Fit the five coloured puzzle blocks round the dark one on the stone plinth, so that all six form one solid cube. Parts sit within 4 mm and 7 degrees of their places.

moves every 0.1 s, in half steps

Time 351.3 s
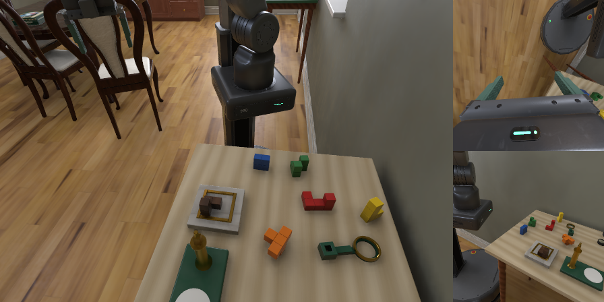C543 R417561419500600500597500524110e496463446

R502498501500500500460
R509500497500500500460
R520504490500500500460
R540508475500498500500
R563514462500494500460
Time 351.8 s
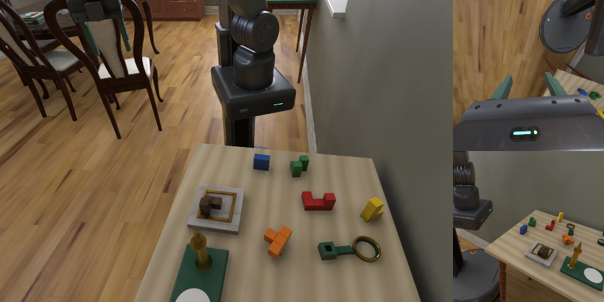C543 R423563415500600500597500525060e498462446

R584518450500490500471
R600522443500482500500
R605524438500476500500
R606524437498470499500
R606524437498466499500
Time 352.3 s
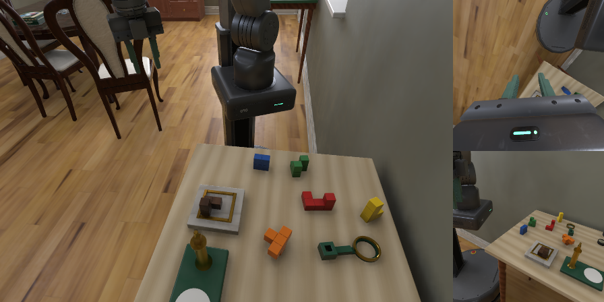C543 R450569399500600500589500545041e509460447

R608524437498466499500
R608524435500466500500
R606524435501466498500
R606526437499466497500
R606526437498466499500
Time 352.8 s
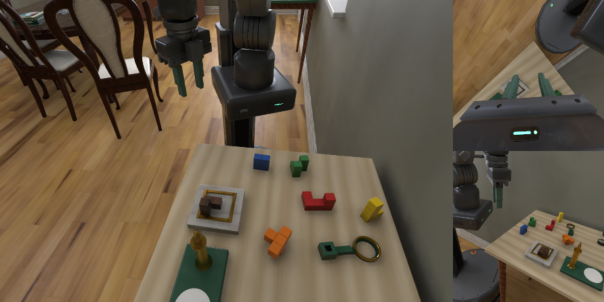C543 R478576381499600500571500571041e515460444

R608524437498466499500
R608524437499466497500
R606524437499466497500
R606526435501466498500
R606526435500466500500
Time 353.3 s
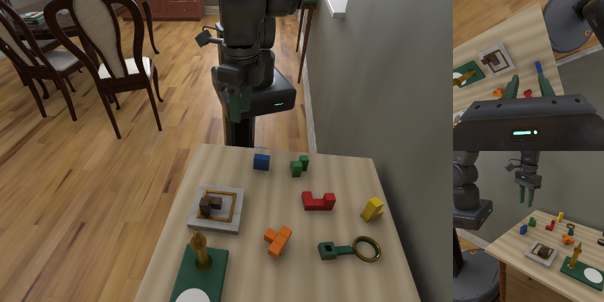C543 R505582365499600501548500588041e521462432

R606526435498466499500
R606524437499466497500
R606524437499466497500
R605526434499466497500
R605530434499470497500
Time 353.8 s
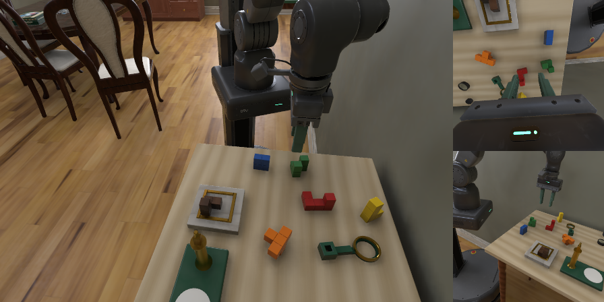C543 R536590346500600500515500599041e533469416

R598538440500476500500
R590548446500484500500
R567554459499490497500
R536554476
R513542492
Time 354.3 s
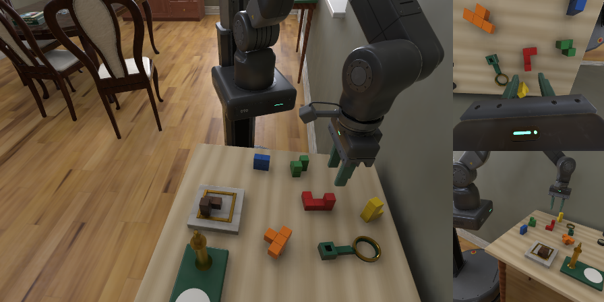C543 R554603335500600501504499600041e545480401

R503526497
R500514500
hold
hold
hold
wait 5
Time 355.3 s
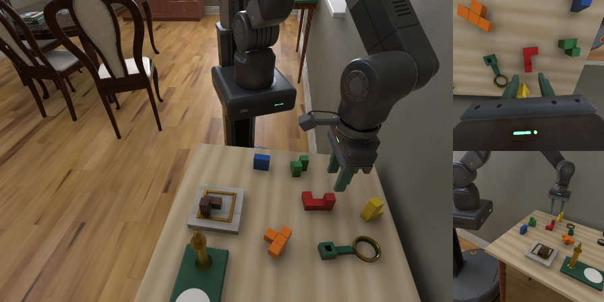C543 R554607335500600500504500600041e546482399

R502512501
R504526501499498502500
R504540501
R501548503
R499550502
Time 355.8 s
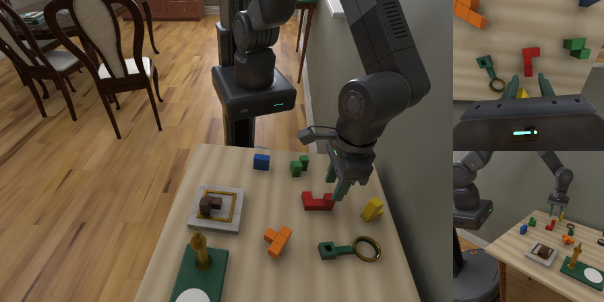C543 R555616335499600500503500600041e548486395

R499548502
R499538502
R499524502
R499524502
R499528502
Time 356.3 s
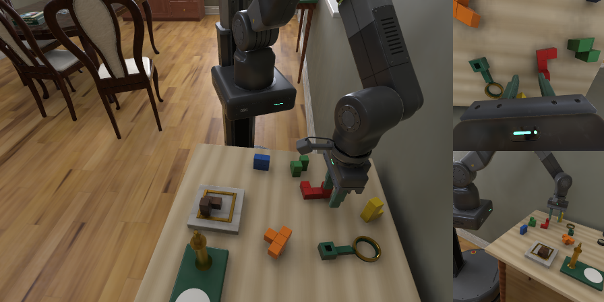C543 R555621335500600501503499600041e550490391

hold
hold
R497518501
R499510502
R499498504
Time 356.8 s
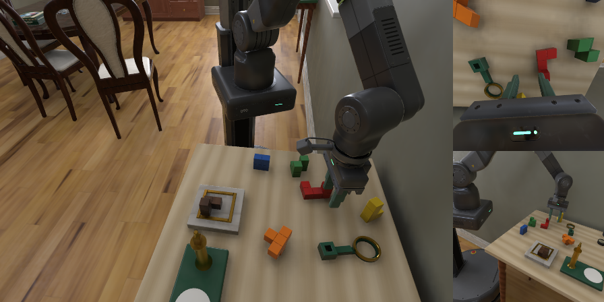C543 R555621335500600502503498600041e549490391

R499486508
R502480520496496499500
R504482533498492499500
R504490537498492499500
R503494535500494500500
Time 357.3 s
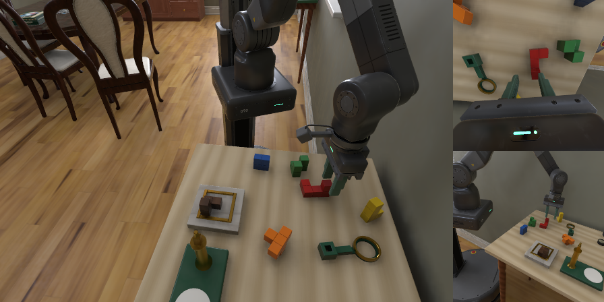C543 R556618341500600500499500600041e549485396

R501498523500496500500
R500498513
hold
hold
hold
R502504507500502500500
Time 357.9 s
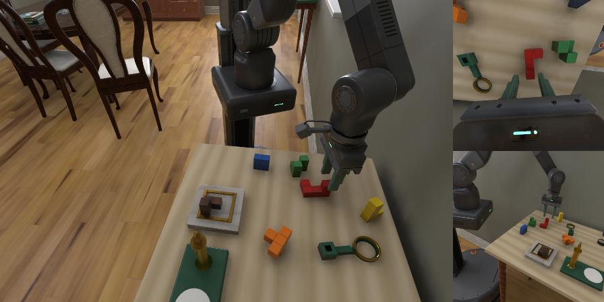C543 R556618344500600500497500600041e550484398

R502510513500504500500
R501516511
R501520504
R499522502
R499520502
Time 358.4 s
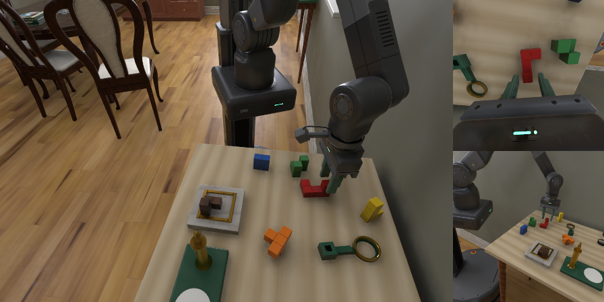C543 R557623345500600500499500600041e551486396

R497514501
R499508502
hold
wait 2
R498498499500500500460
hold
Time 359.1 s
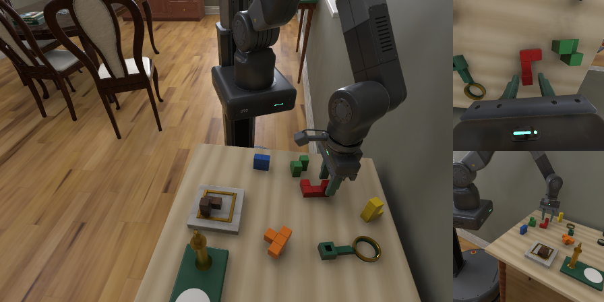C543 R557625345500600500499500600041e552487394

R499500502
hold
hold
hold
hold
hold
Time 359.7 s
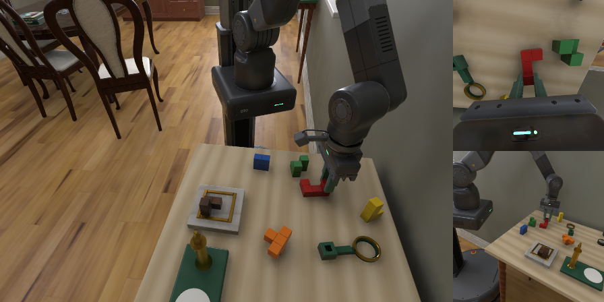C543 R557625345500600500499500600020e552487394

R499492502
R499478502
R496454501500504500500
R491428501500510500500
R481420500500528500500
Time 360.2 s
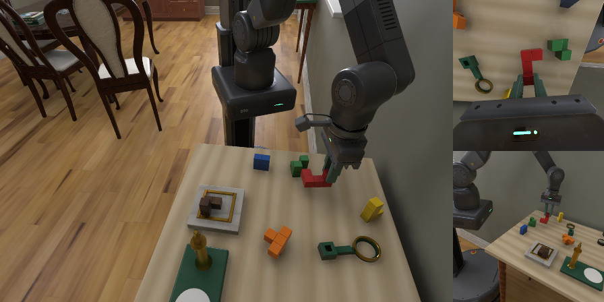C543 R556615345500600500502500600020e549482400

R463430498500554500500
R450448498500574500500
R446464499500584500500
R444476498500586500500
R443484500500586500500
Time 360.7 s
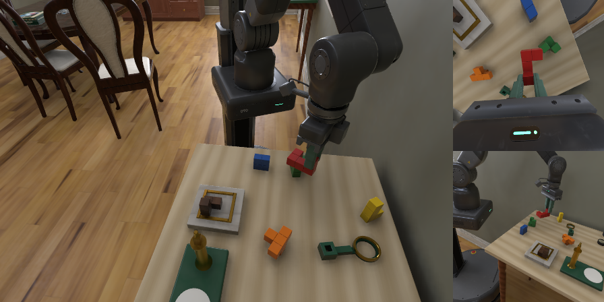C543 R542602344500600500571500571020e539475407

R441488499500586500500
R442492497500586500500
R442494497500588500500
R439494499500588500500
R439494499499586502500
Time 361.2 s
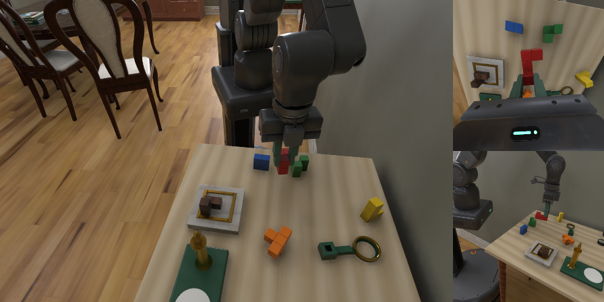C543 R525600344501600500600499496020e531474407

R441496499499586502500
R442496497500586500500
R442496497500586500500
R441496499500586500500
R441496501500586500500
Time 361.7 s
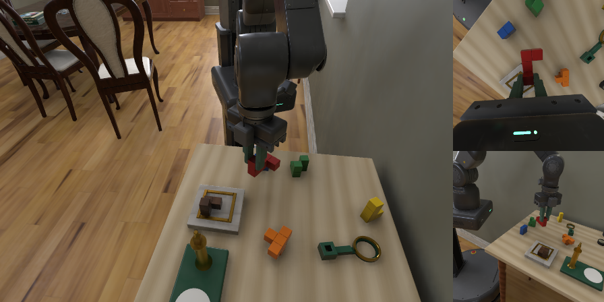C543 R509600343500600500565500424020e524474406

R441496499500586500500
R442496497500586500500
R437498498499584502500
R429500499499580502500
R431506498500564500500
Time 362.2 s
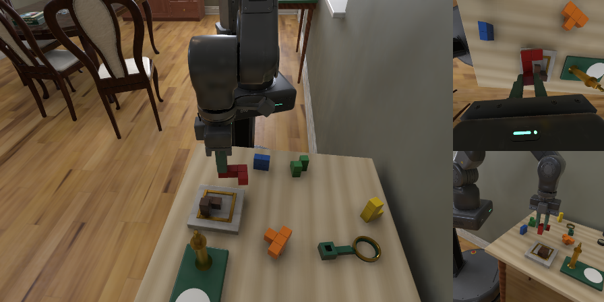C543 R491600342500600500493500400020e515475404

R441514499500536500500
R462518500500514500500
R485518501500504500500
R497512501
R501504503499500502500
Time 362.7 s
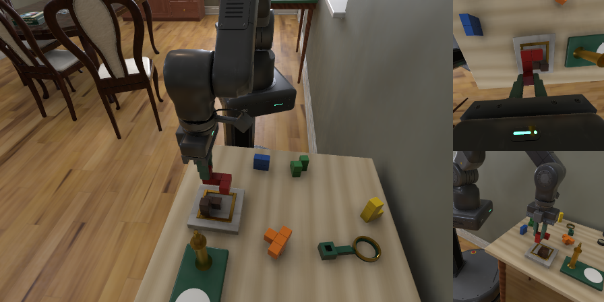C543 R484604341500600500481500402020e510478400

hold
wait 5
R503498503
hold
hold
hold
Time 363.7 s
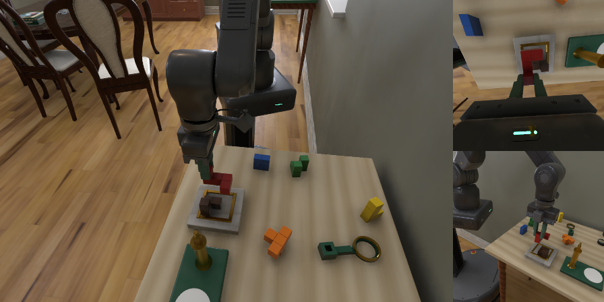C543 R484604342500600500481500402020e511478400

R499512502
R499524502501500498500
R499526502
R502522501
R503522503
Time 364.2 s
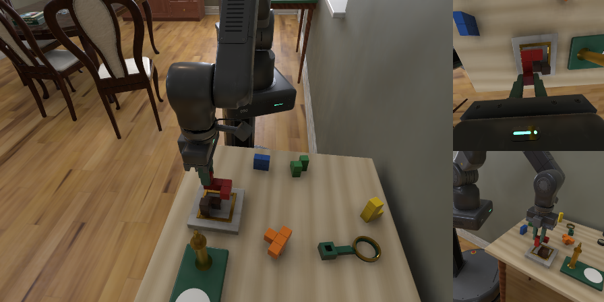C543 R484610341501600500481501402020e510481396

R503528503
R501530503
R499528502
R497522501
R499516502
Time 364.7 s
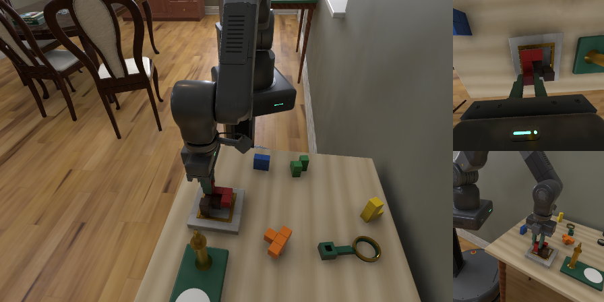C543 R484617341501600501481501402020e509485391

R501510503
R503508503
R501504503
R501502503
hold
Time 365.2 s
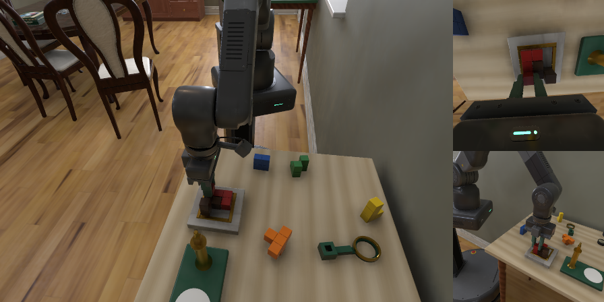C543 R484620341501600500481500402020e509486390

hold
R501500503500500500517
hold
hold
hold
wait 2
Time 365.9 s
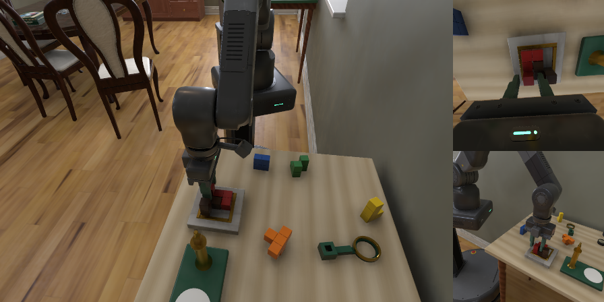C543 R484620342501600500481501402037e509486390

R501494503
R502484501
R504470501
R522454499
R546446494500496500500
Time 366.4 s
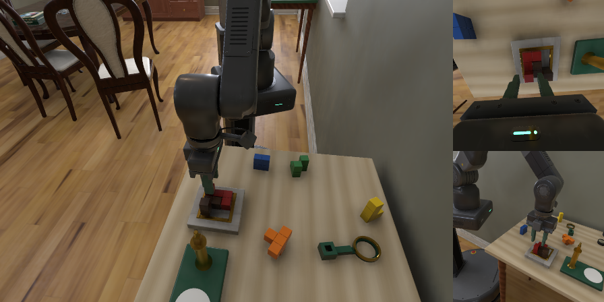C543 R487612341501600500482500402037e510483393

R582454488501488496500
R611470485503480492500
R626484483504476489500
R628488482503474486500
R627490481503472486500
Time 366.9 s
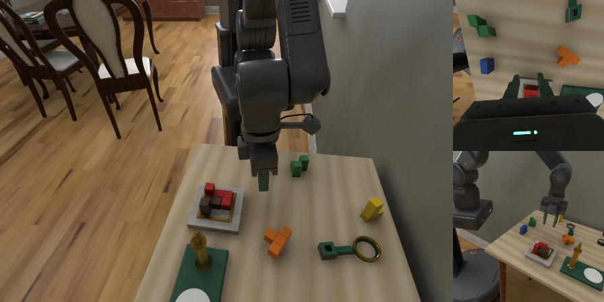C543 R515606336507600503500503400037e524480396

R626490483502472488500
R627492481500474487500
R627492481501474485500
R627492481501472485500
R627492481499472485500
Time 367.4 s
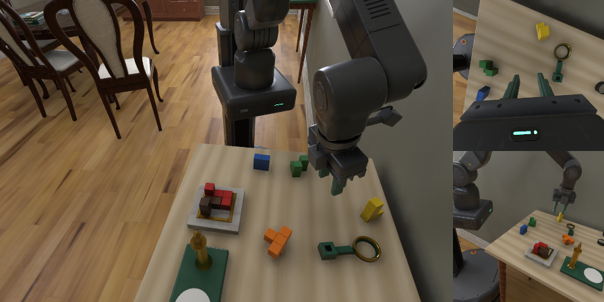C543 R553604330518598508529503404037e538483395

R621496484498478487500
R609500484499484489500
R582508488500490494500
R556516491
R527520496
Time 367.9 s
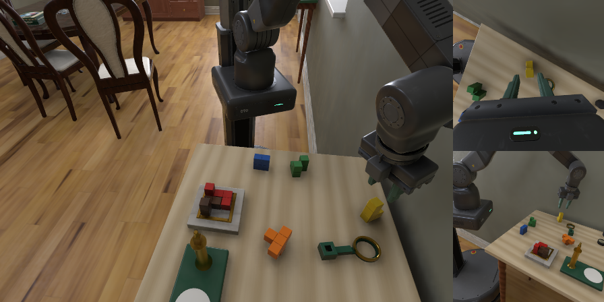C543 R576606327523597510539501408037e550489391

R506516500
R497508501
R497502501
hold
R499500502
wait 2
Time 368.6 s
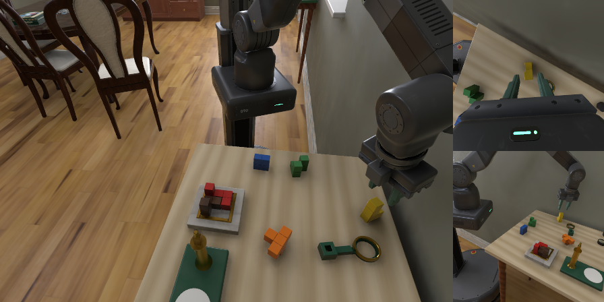C543 R577609327523597510539500408037e551490390

hold
hold
R497498501
hold
R497498501
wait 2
R499510502501500498504
R499522502501502498500
R499534502
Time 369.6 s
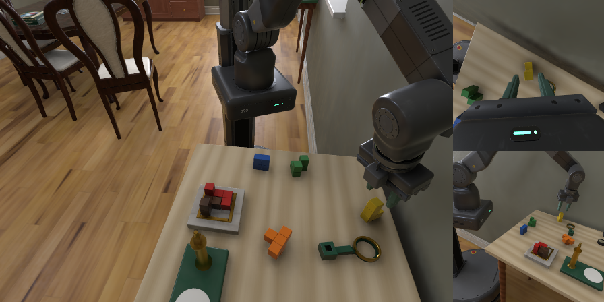C543 R576610327524596510539500408040e551492389

R499538502
R499532502
R499520502
R499512502
R499508502
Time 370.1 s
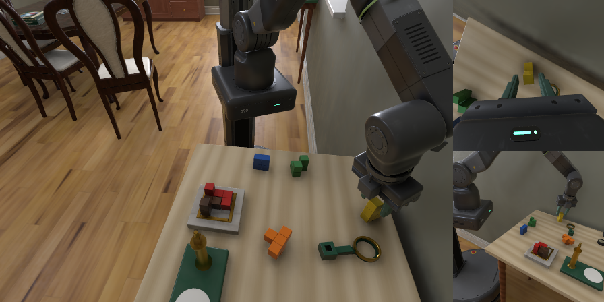C543 R576619327524596510538500407041e552496386

hold
hold
hold
R497498501500500500460
hold
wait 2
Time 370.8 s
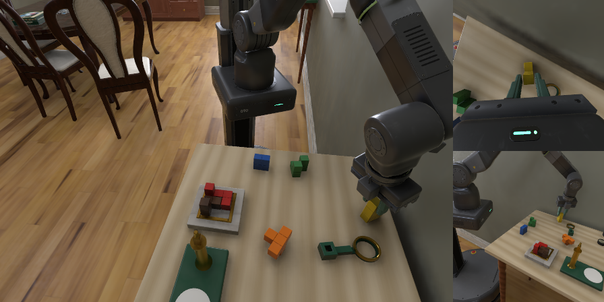C543 R576619327524596510538501407027e552496385

hold
hold
R500492500
R500480500
R495458503498496499500
R484434505498488499500
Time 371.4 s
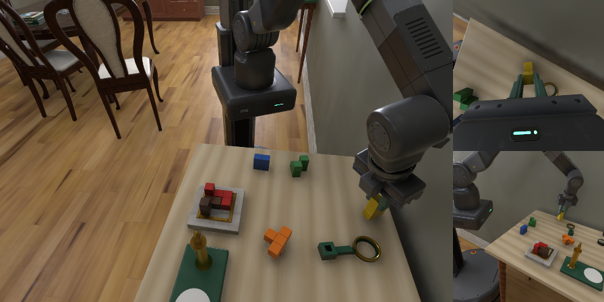C543 R576615327524596510539500408020e551493387

R463426504500470500500
R437438506502444501500
R420458507502426501500
R415472507500418500500
R413482507500416500500
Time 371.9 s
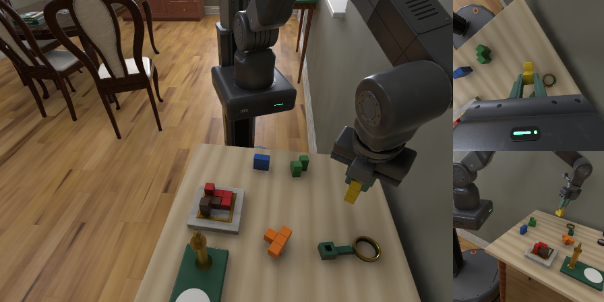C543 R559600328516596521581500441020e543488390

R413488507500416500500
R414492505500414500500
R414492505499414502500
R414492505499416502500
R413490502500416500500
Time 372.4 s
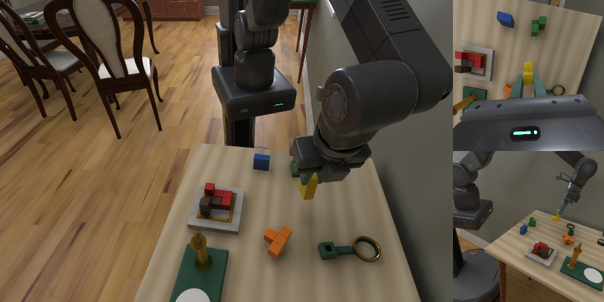C543 R535598329496597526599500517020e537487389

R413492502500414500500
R413492500497414501500
R418492500497416501500
R416492499500416500500
R413494500500420500500
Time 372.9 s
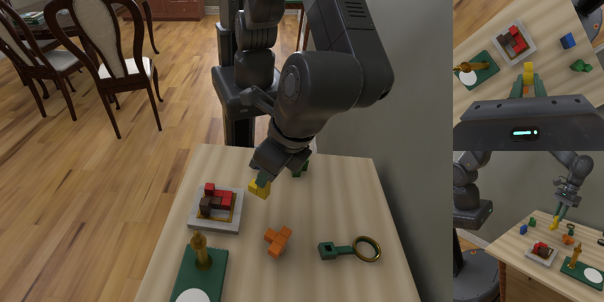C543 R514596329480597516563500578020e530483393

R409496501499428502500
R417502502499446502500
R436512502500472500500
R461518502500490500500
R485518501
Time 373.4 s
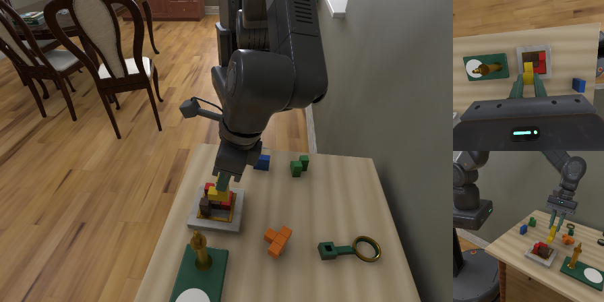C543 R493598329475597505519499598020e522482394

R499512502
hold
hold
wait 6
R501500503
hold
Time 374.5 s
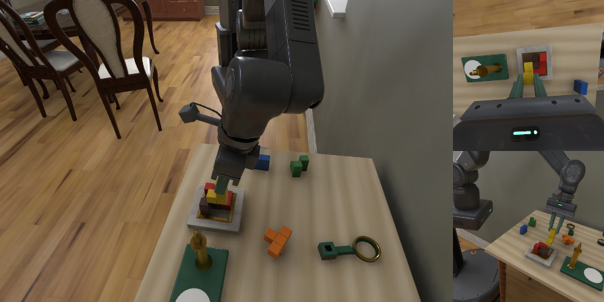C543 R492600329475597505519500598020e522483393

R501498503
hold
R502500501
R504506501
R504514499498498499500
R504518501
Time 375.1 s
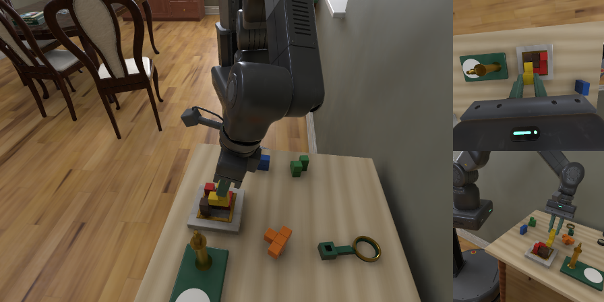C543 R493602328475597504518500598020e522483392

R501518503
R499522502
R498528499
R499532502
R500530506
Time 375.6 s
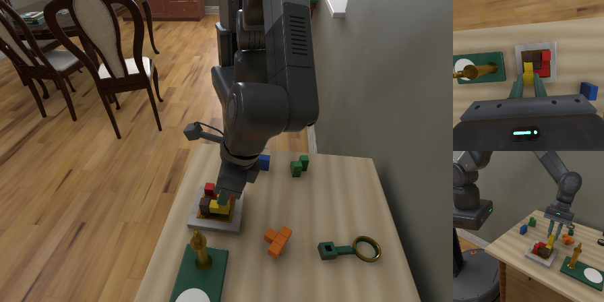C543 R493609328475597504518500598020e522487388

R501522504
R499516502
R501512503
R502506501
R502504501
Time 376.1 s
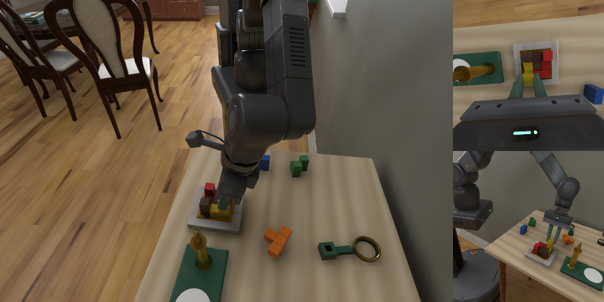C543 R493614328475597504518500598020e522489386

hold
hold
R501502503500500500521
hold
hold
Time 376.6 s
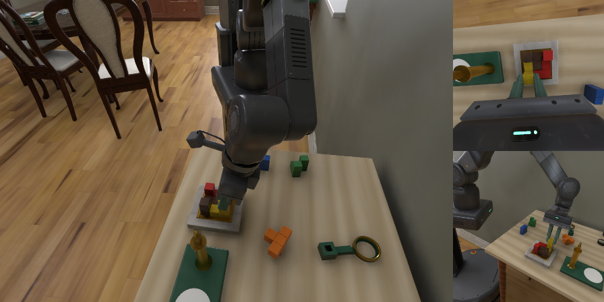C543 R493614328474596504518500598023e522489386

hold
hold
hold
R499490502
R499480502
R508464507498502499500
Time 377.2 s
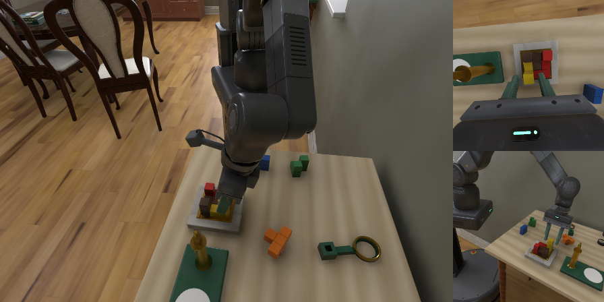C543 R493613329474597505518500598041e522488387

R522450516498506499500
R544454534496522501500
R570474555492548499500
R588492565489566496500
R589502568487574496500
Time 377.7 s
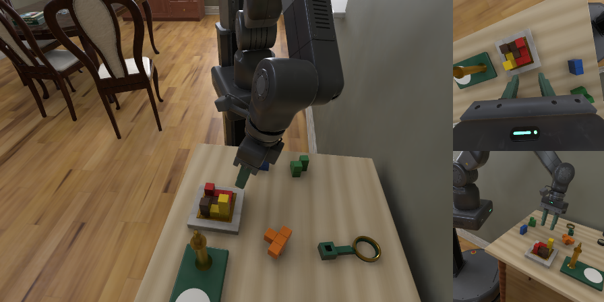C543 R507604339477597506548506587041e529480397

R587506567485578493500
R588508565487580489500
R590508564487580487500
R590510564486578487500
R588512564486572485500
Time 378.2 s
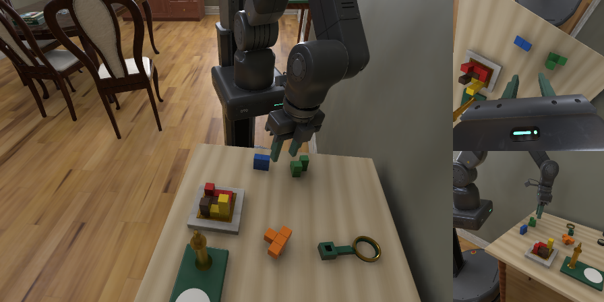C543 R532607356490599505595508531041e537474408

R585514562489564484500
R569520551492546487500
R549524536496524492500
R527524520
R512520508
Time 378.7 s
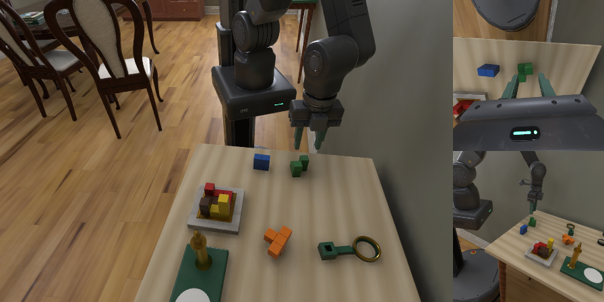C543 R547612367500600500600500496041e544473413

R501512504
R499506502500500500500
hold
hold
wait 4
R497500501
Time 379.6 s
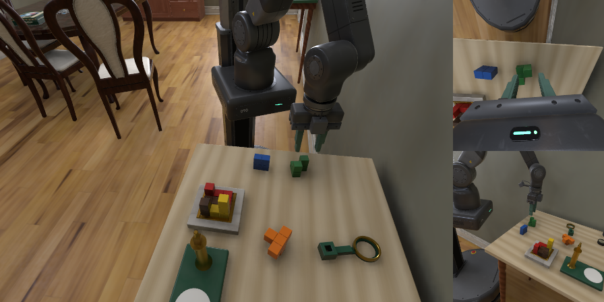C543 R548614368500600500600500496041e545474411

hold
hold
hold
R497510503500498500500
R494522504
R497532503498498499500
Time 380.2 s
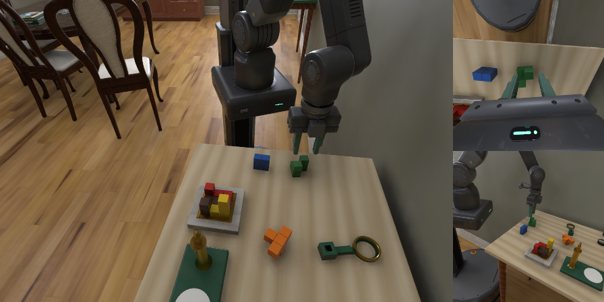C543 R547618368500600500600500497041e546475409

R499536502
R500532500
R500522500
R499512502
R499508502
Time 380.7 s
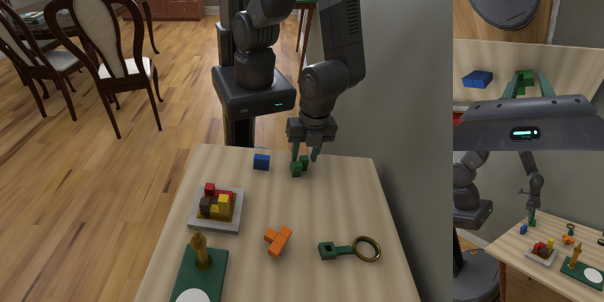C543 R548624368500600500600500497041e549480403

hold
hold
hold
R499498502500500500460
hold
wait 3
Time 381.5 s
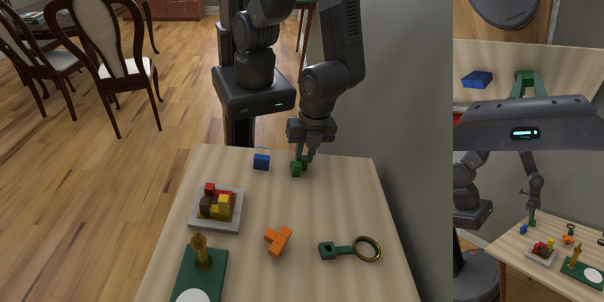C543 R548625368500600500600500497020e549480403

hold
R497492501
R497482501
R496462501
R492438497
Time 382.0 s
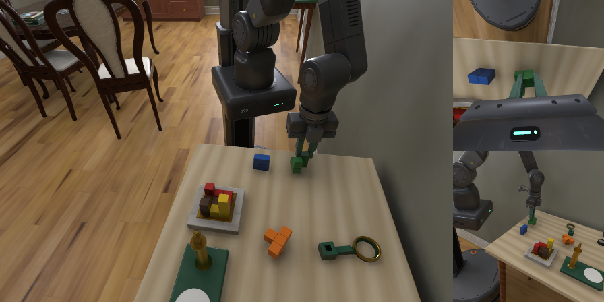C543 R547621368500600500600500497020e547477406

R477422486500502500500
R451420471500506500500
R426432456502508501500
R411448445502508501500
R404464440500510500500
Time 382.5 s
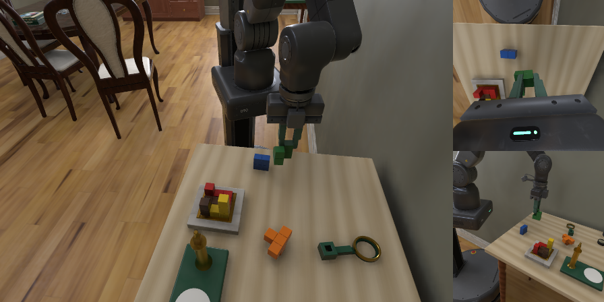C543 R530601357501600501600499491020e533470415

R402474440499510502500
R402478440499508502500
R401480437499508502500
R404484440499508502500
R410490447499506502500
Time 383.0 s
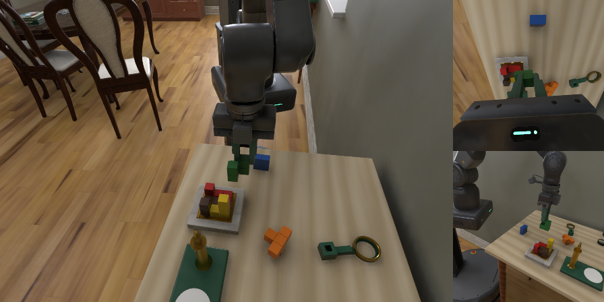C543 R503596340500600501599500483020e521473407

R428500457499504502500
R455516472
R479522487
R494518498
R501510503498500499500
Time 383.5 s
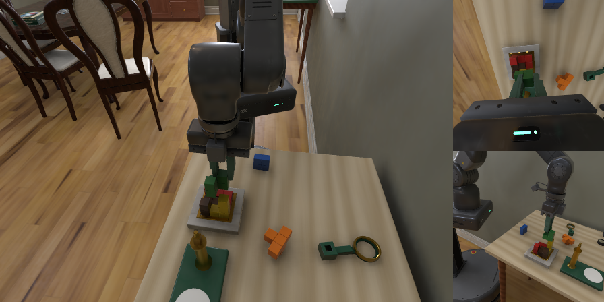C543 R494600335500600501598500482020e516478399

R501504503
hold
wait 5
R503498503
hold
hold
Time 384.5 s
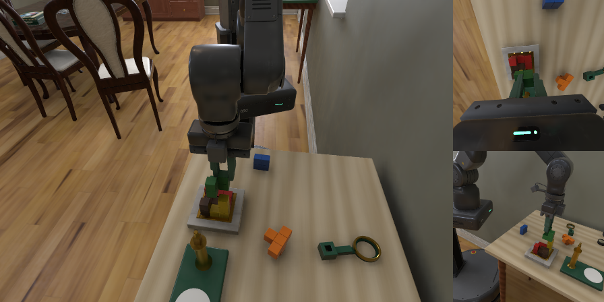C543 R494600335500600500598500482020e516478399

hold
R501506503500502500500
R501516503
R499520502
R499518502
R501522503
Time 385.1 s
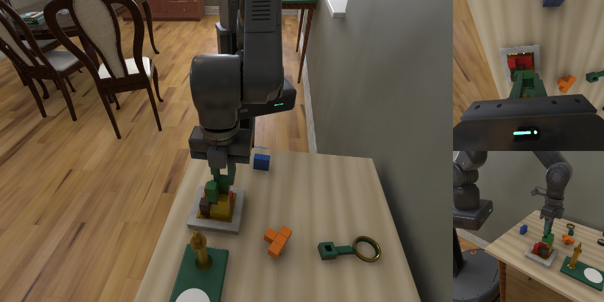C543 R494604335500600500598500481020e516480397

R504528501
R502530501
R499528502
R499522502
R501516503
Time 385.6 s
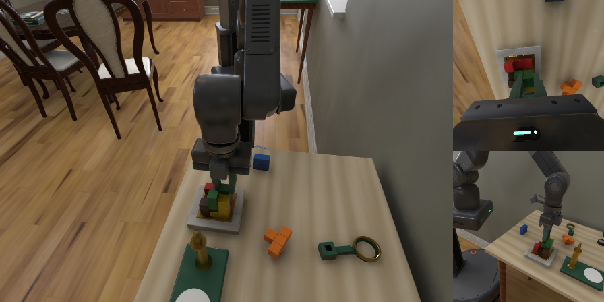C543 R494612335500600500598500481020e515484392

R501512503
R502508501
hold
R501500503
hold
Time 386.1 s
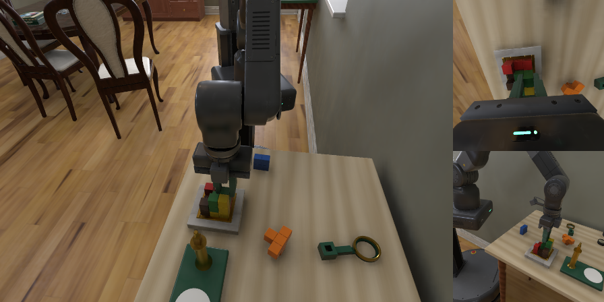C543 R494614335500600500598500481020e515485391

R499502502
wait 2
R501502503500500500540
R501502503500500500540
R499502502500500500540
R499502502500500500540
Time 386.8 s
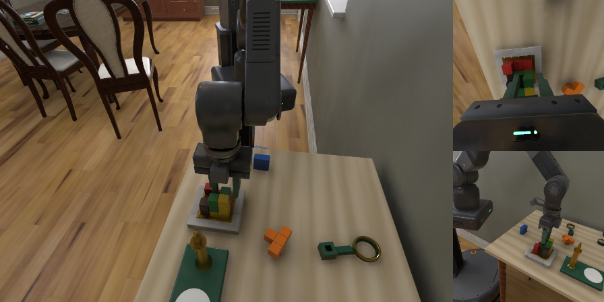C543 R494615335500600500598500481047e515485391

R501498503500500500526
hold
R501492503
R499482502
R506466508
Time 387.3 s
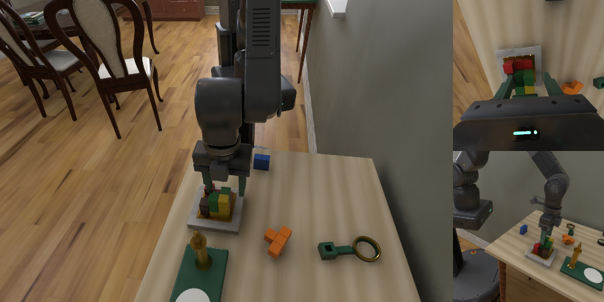C543 R494612335500600500598500481063e515484392

R516450522
R533454547500502500500
R551474574500504500500
R566494592500506500500
R570506598500506500500
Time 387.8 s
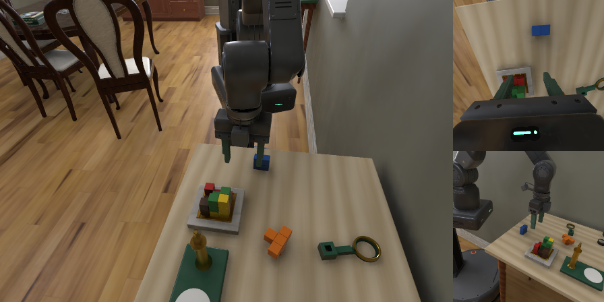C543 R507605352500600500598500478063e521474405

R565512594500506500500
R561516588
R548522571501502498500
R530530544501502498500
R514530522
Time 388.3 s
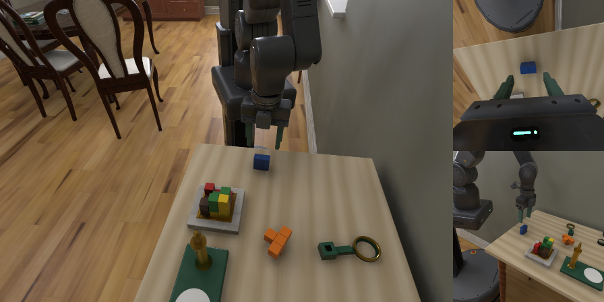C543 R520611370500600500597500475063e529470413

R504524508
R500512500
R500506500
hold
hold
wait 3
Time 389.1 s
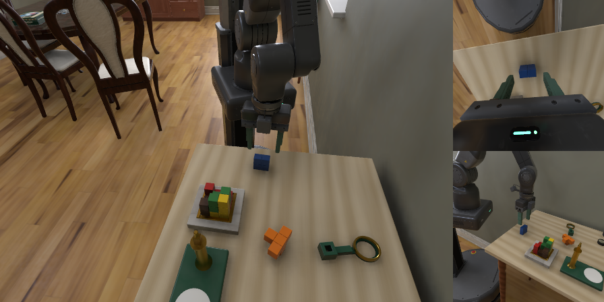C543 R520614370500600500597500475063e530472409

R497510501
R497522503500498500500
R497532503
R499538504
R499532502
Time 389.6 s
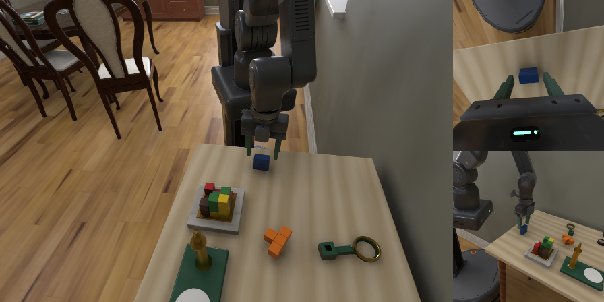C543 R519621371500600500597500476063e530476403

R500522500
R499514502
R499508502
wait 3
R501498503500500500460
R501498503500500500460
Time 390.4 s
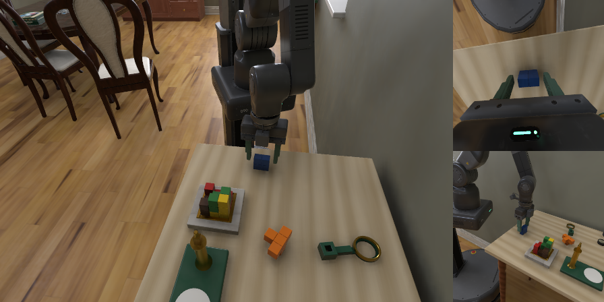C543 R519625371500600500597500476063e531479399

R499500502500500500460
hold
hold
R499498502500500500460
R499498502500500500490
R502498501499500502490
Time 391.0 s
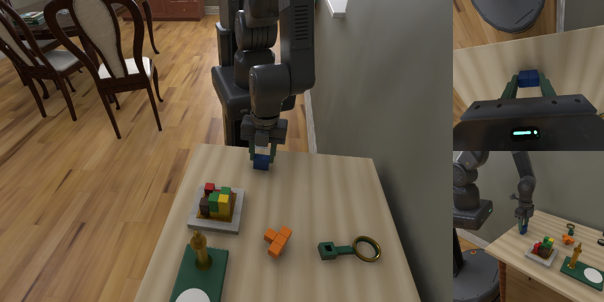C543 R519625371500600500597500476043e531479399

R502492501499500502490
R499480502500500500500
R497458501
R495432496
R481418481500498500500
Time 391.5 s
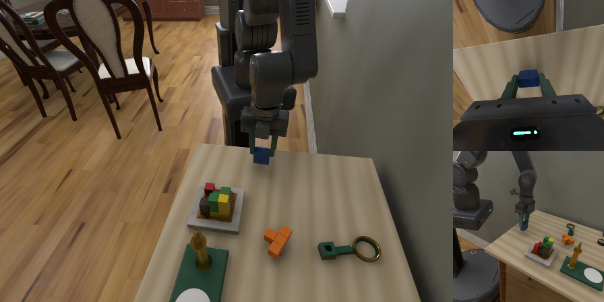C543 R519616370500600500597500476043e530473407

R460414457500496500500
R441426436500496500500
R431446422500494500500
R427464416
R426474418500496500500
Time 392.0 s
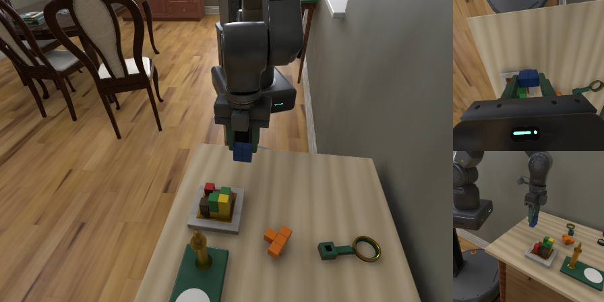C543 R503598352500600500598500480043e520471411

R438488433
R457504454499498502500
R475512473
R491514490
R499512502
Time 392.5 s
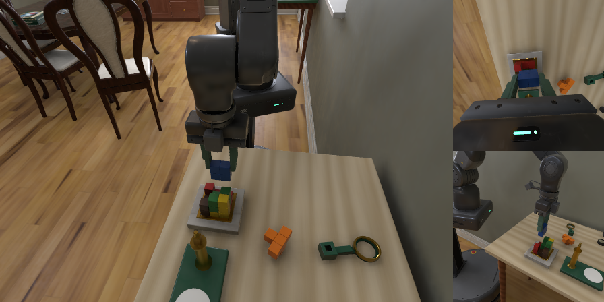C543 R492599341500600501598500482043e515476403

R501506503
hold
hold
hold
hold
R501506504498500499500
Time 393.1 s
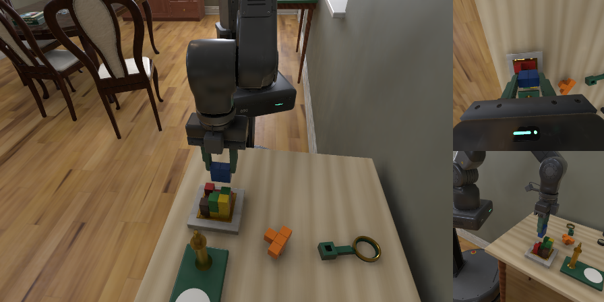C543 R492600341500600500598500482043e515476402

R501514504
R501516504
R501518503
R502524501
R502528501
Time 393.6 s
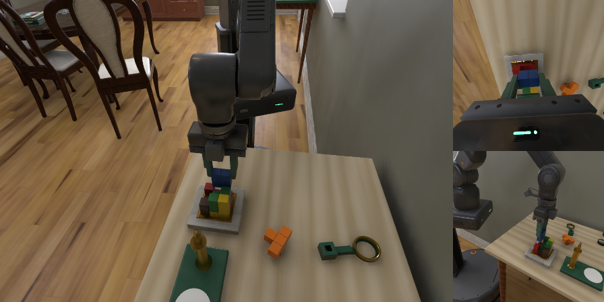C543 R493607341500600500598500482043e515478399

R502528501
R501528503
R501524503
R501516503
R499510502
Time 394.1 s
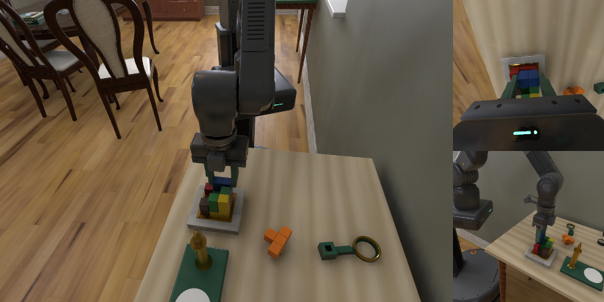C543 R493613341500600500598500482043e514482395

R499508502
R501504503
R501502503
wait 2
R501498503500500500540
R501498503500500500540
R499498502500500500540
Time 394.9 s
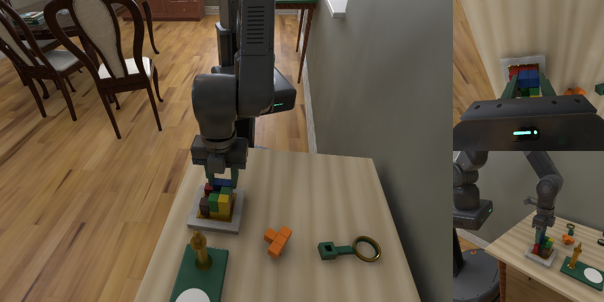C543 R493614341500600500598500482043e514482394

R499500502500500500540
R501500503500500500540
R501498503500500500540
R501498503500500500533
hold
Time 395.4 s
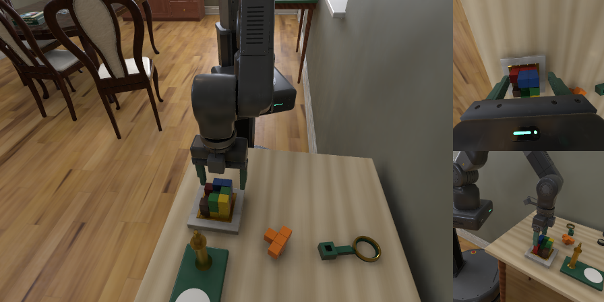C543 R493614341500600500598500482084e514482394

R502496501
R502484501
R503470499
R515452488499492502500
R531446470500478500500
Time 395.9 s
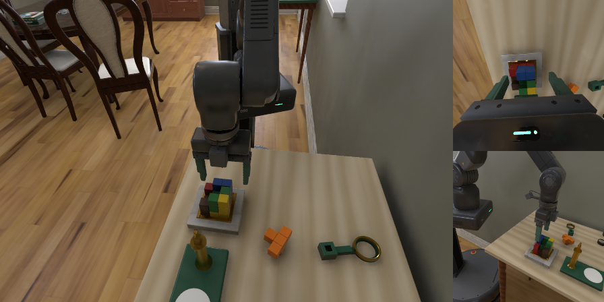C543 R494608340500600500599500484085e515480397

R551464448500450500500
R565488431500424500500
R574504426500414500500
R574510426500412500500
R573516428498414499500
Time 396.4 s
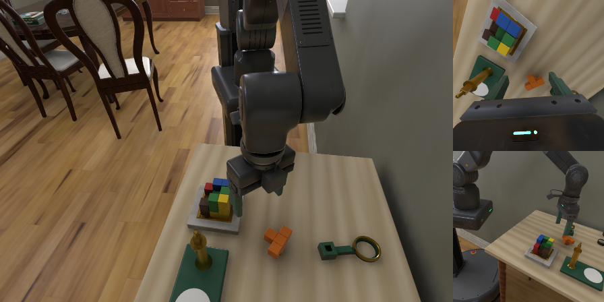C543 R513605319500600501583500556085e524485390

R568520430498424499500
R551528448500450500500
R532534467500478500500
R515528486498494499500
R505518497
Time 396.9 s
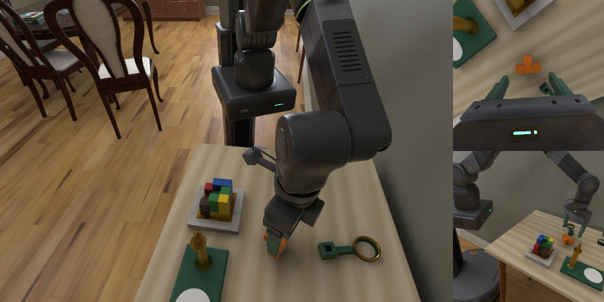C543 R523613309500600500561500579085e531495380

R499510502
hold
hold
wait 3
R499510504
R499522504501498498500
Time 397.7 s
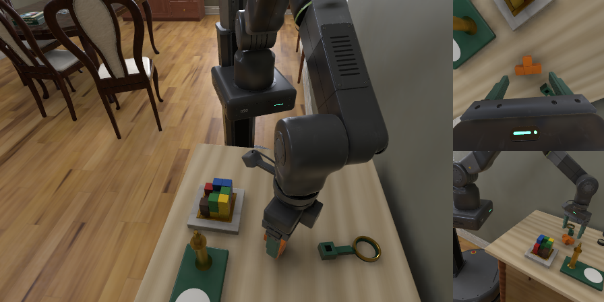C543 R523615309500600500562500579085e531496379

R499532504
R499536502
R499532502
R499522502
R499514502
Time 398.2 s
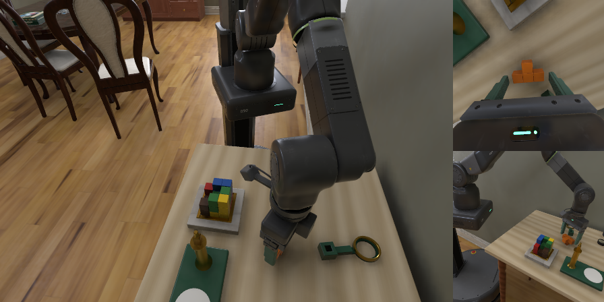C543 R523624309501600500561499579085e531501376

R501506503
R502502501
hold
hold
R499498502
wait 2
R499498502500500500460
R499498502500500500460
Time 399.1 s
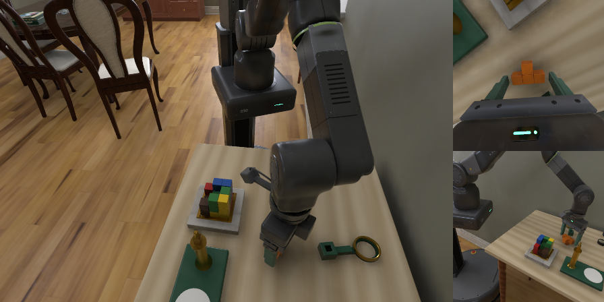C543 R523625309501600500561499579085e531502375

R501498503499500502460
hold
R501498503500500500460
R499498502500500500490
R500492500500500500490
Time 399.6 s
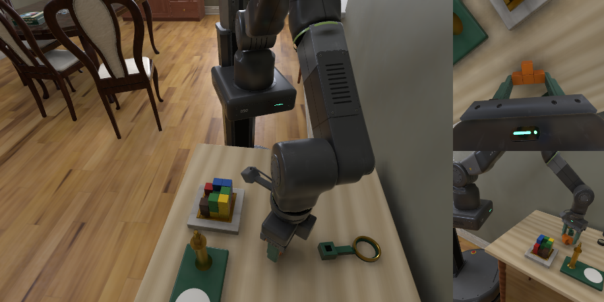C543 R523625309500600500561500579064e531502375

R500478500500500500490
R497458503498508499500
R494434506498520499500
R490428509500540500500
R483436513502564501500
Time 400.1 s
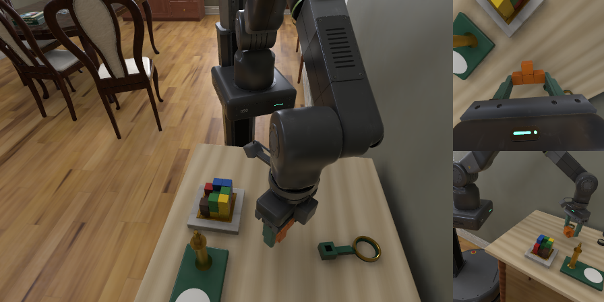C543 R521612310500600500573500568064e530494381

R475448519502578501500
R469456523500584500500
R466464526500586500500
R461470527500584500500
R459474528500584500500
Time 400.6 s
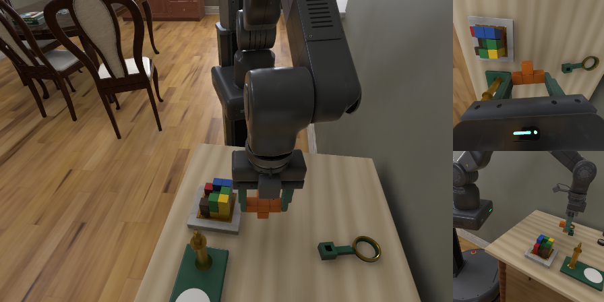C543 R513601316500600500600500497064e525486389

R458478530500586500500
R458482530500586500500
R456484530500586500500
R456486531500586500500
R456486531500586500500
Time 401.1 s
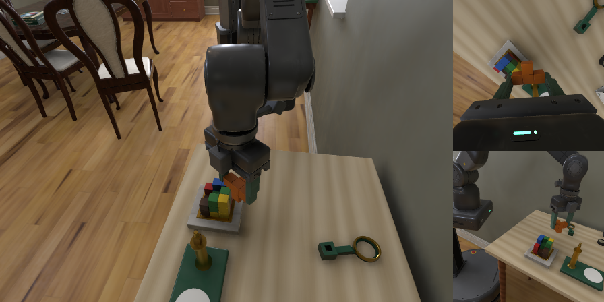C543 R500596324500600500560499420064e519481395

R458488532502584501500
R456490531502584501500
R452490535500582500500
R446492541499576502500
R449504538499556502500
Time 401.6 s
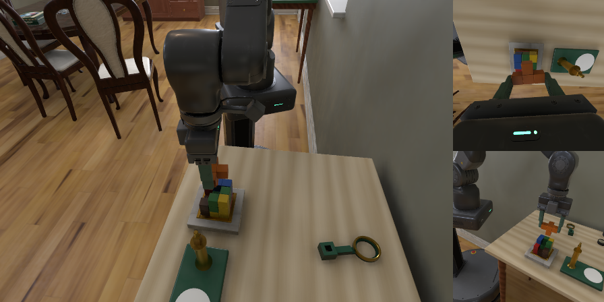C543 R486594334500600500489500401064e513477400

R464522524500528500500
R483530513
R494522506
R501512504
hold
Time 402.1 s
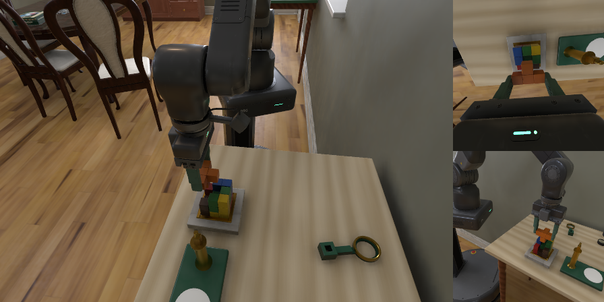C543 R482600336500600500482500402064e510479399

R501500503
hold
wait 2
R502506501
R502514501
R501518503
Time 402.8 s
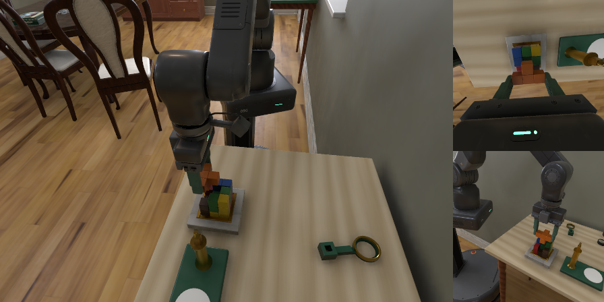C543 R482603336500600500482500402064e510480398

R501518504
R501522503
R499528502
R499530502
R501528503
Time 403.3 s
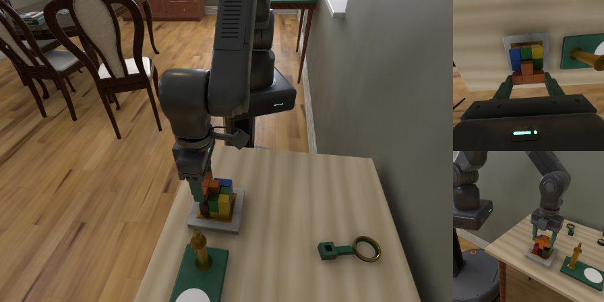C543 R482609336500600500482500402064e509483394

R501522503
R502516501
R501510503
R501506503
R501504503
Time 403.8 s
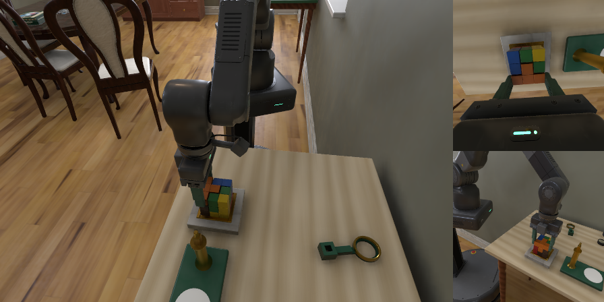C543 R482614336500600500482500402064e508485391

hold
R501500503
hold
R501500503500502500500
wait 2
R501500503500500500540
R501500503500500500540
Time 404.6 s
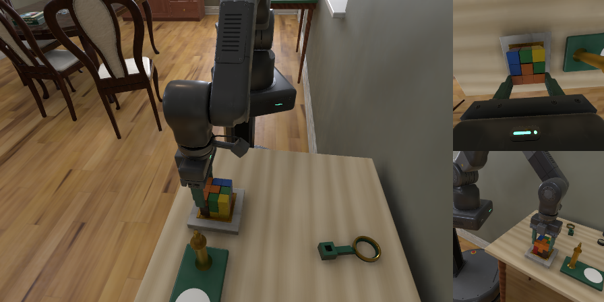C543 R482614336500600500482500402064e508485391

R501500503500500500540
R501500503500500500540
R501500503500500500538
hold
R499494502
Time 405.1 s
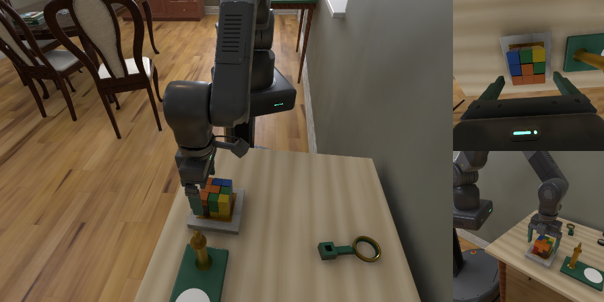C543 R482615336500600500482500402104e508485391

R500484500
R502470501
R501444503
R501422503
R501412503
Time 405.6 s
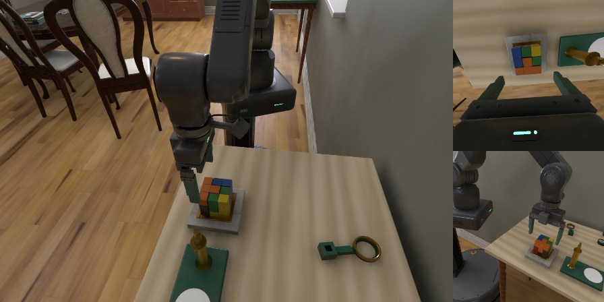C543 R482601336500600500482500402105e510480397

R501416503
R501436503
R502460501
R502482501
hold
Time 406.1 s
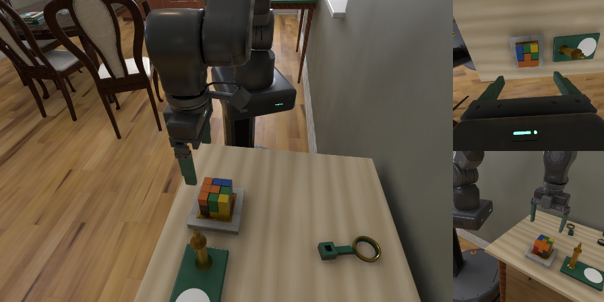C543 R482589336500600500482500402105e511475405

hold
hold
hold
hold
hold
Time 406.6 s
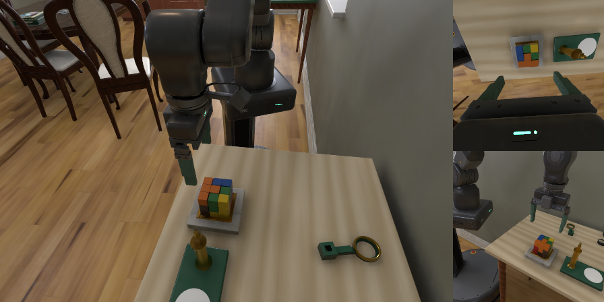C543 R482589336500600500482500402105e511475405

hold
hold
hold
hold
hold
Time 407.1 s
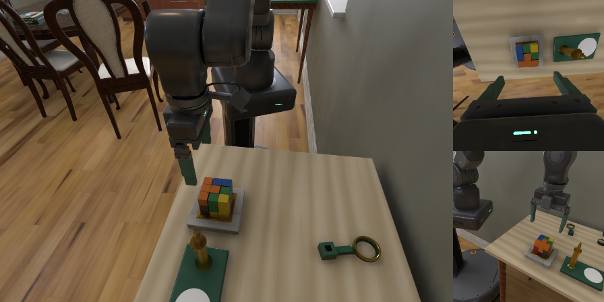C543 R482589336500600500482500402105e511475405

done
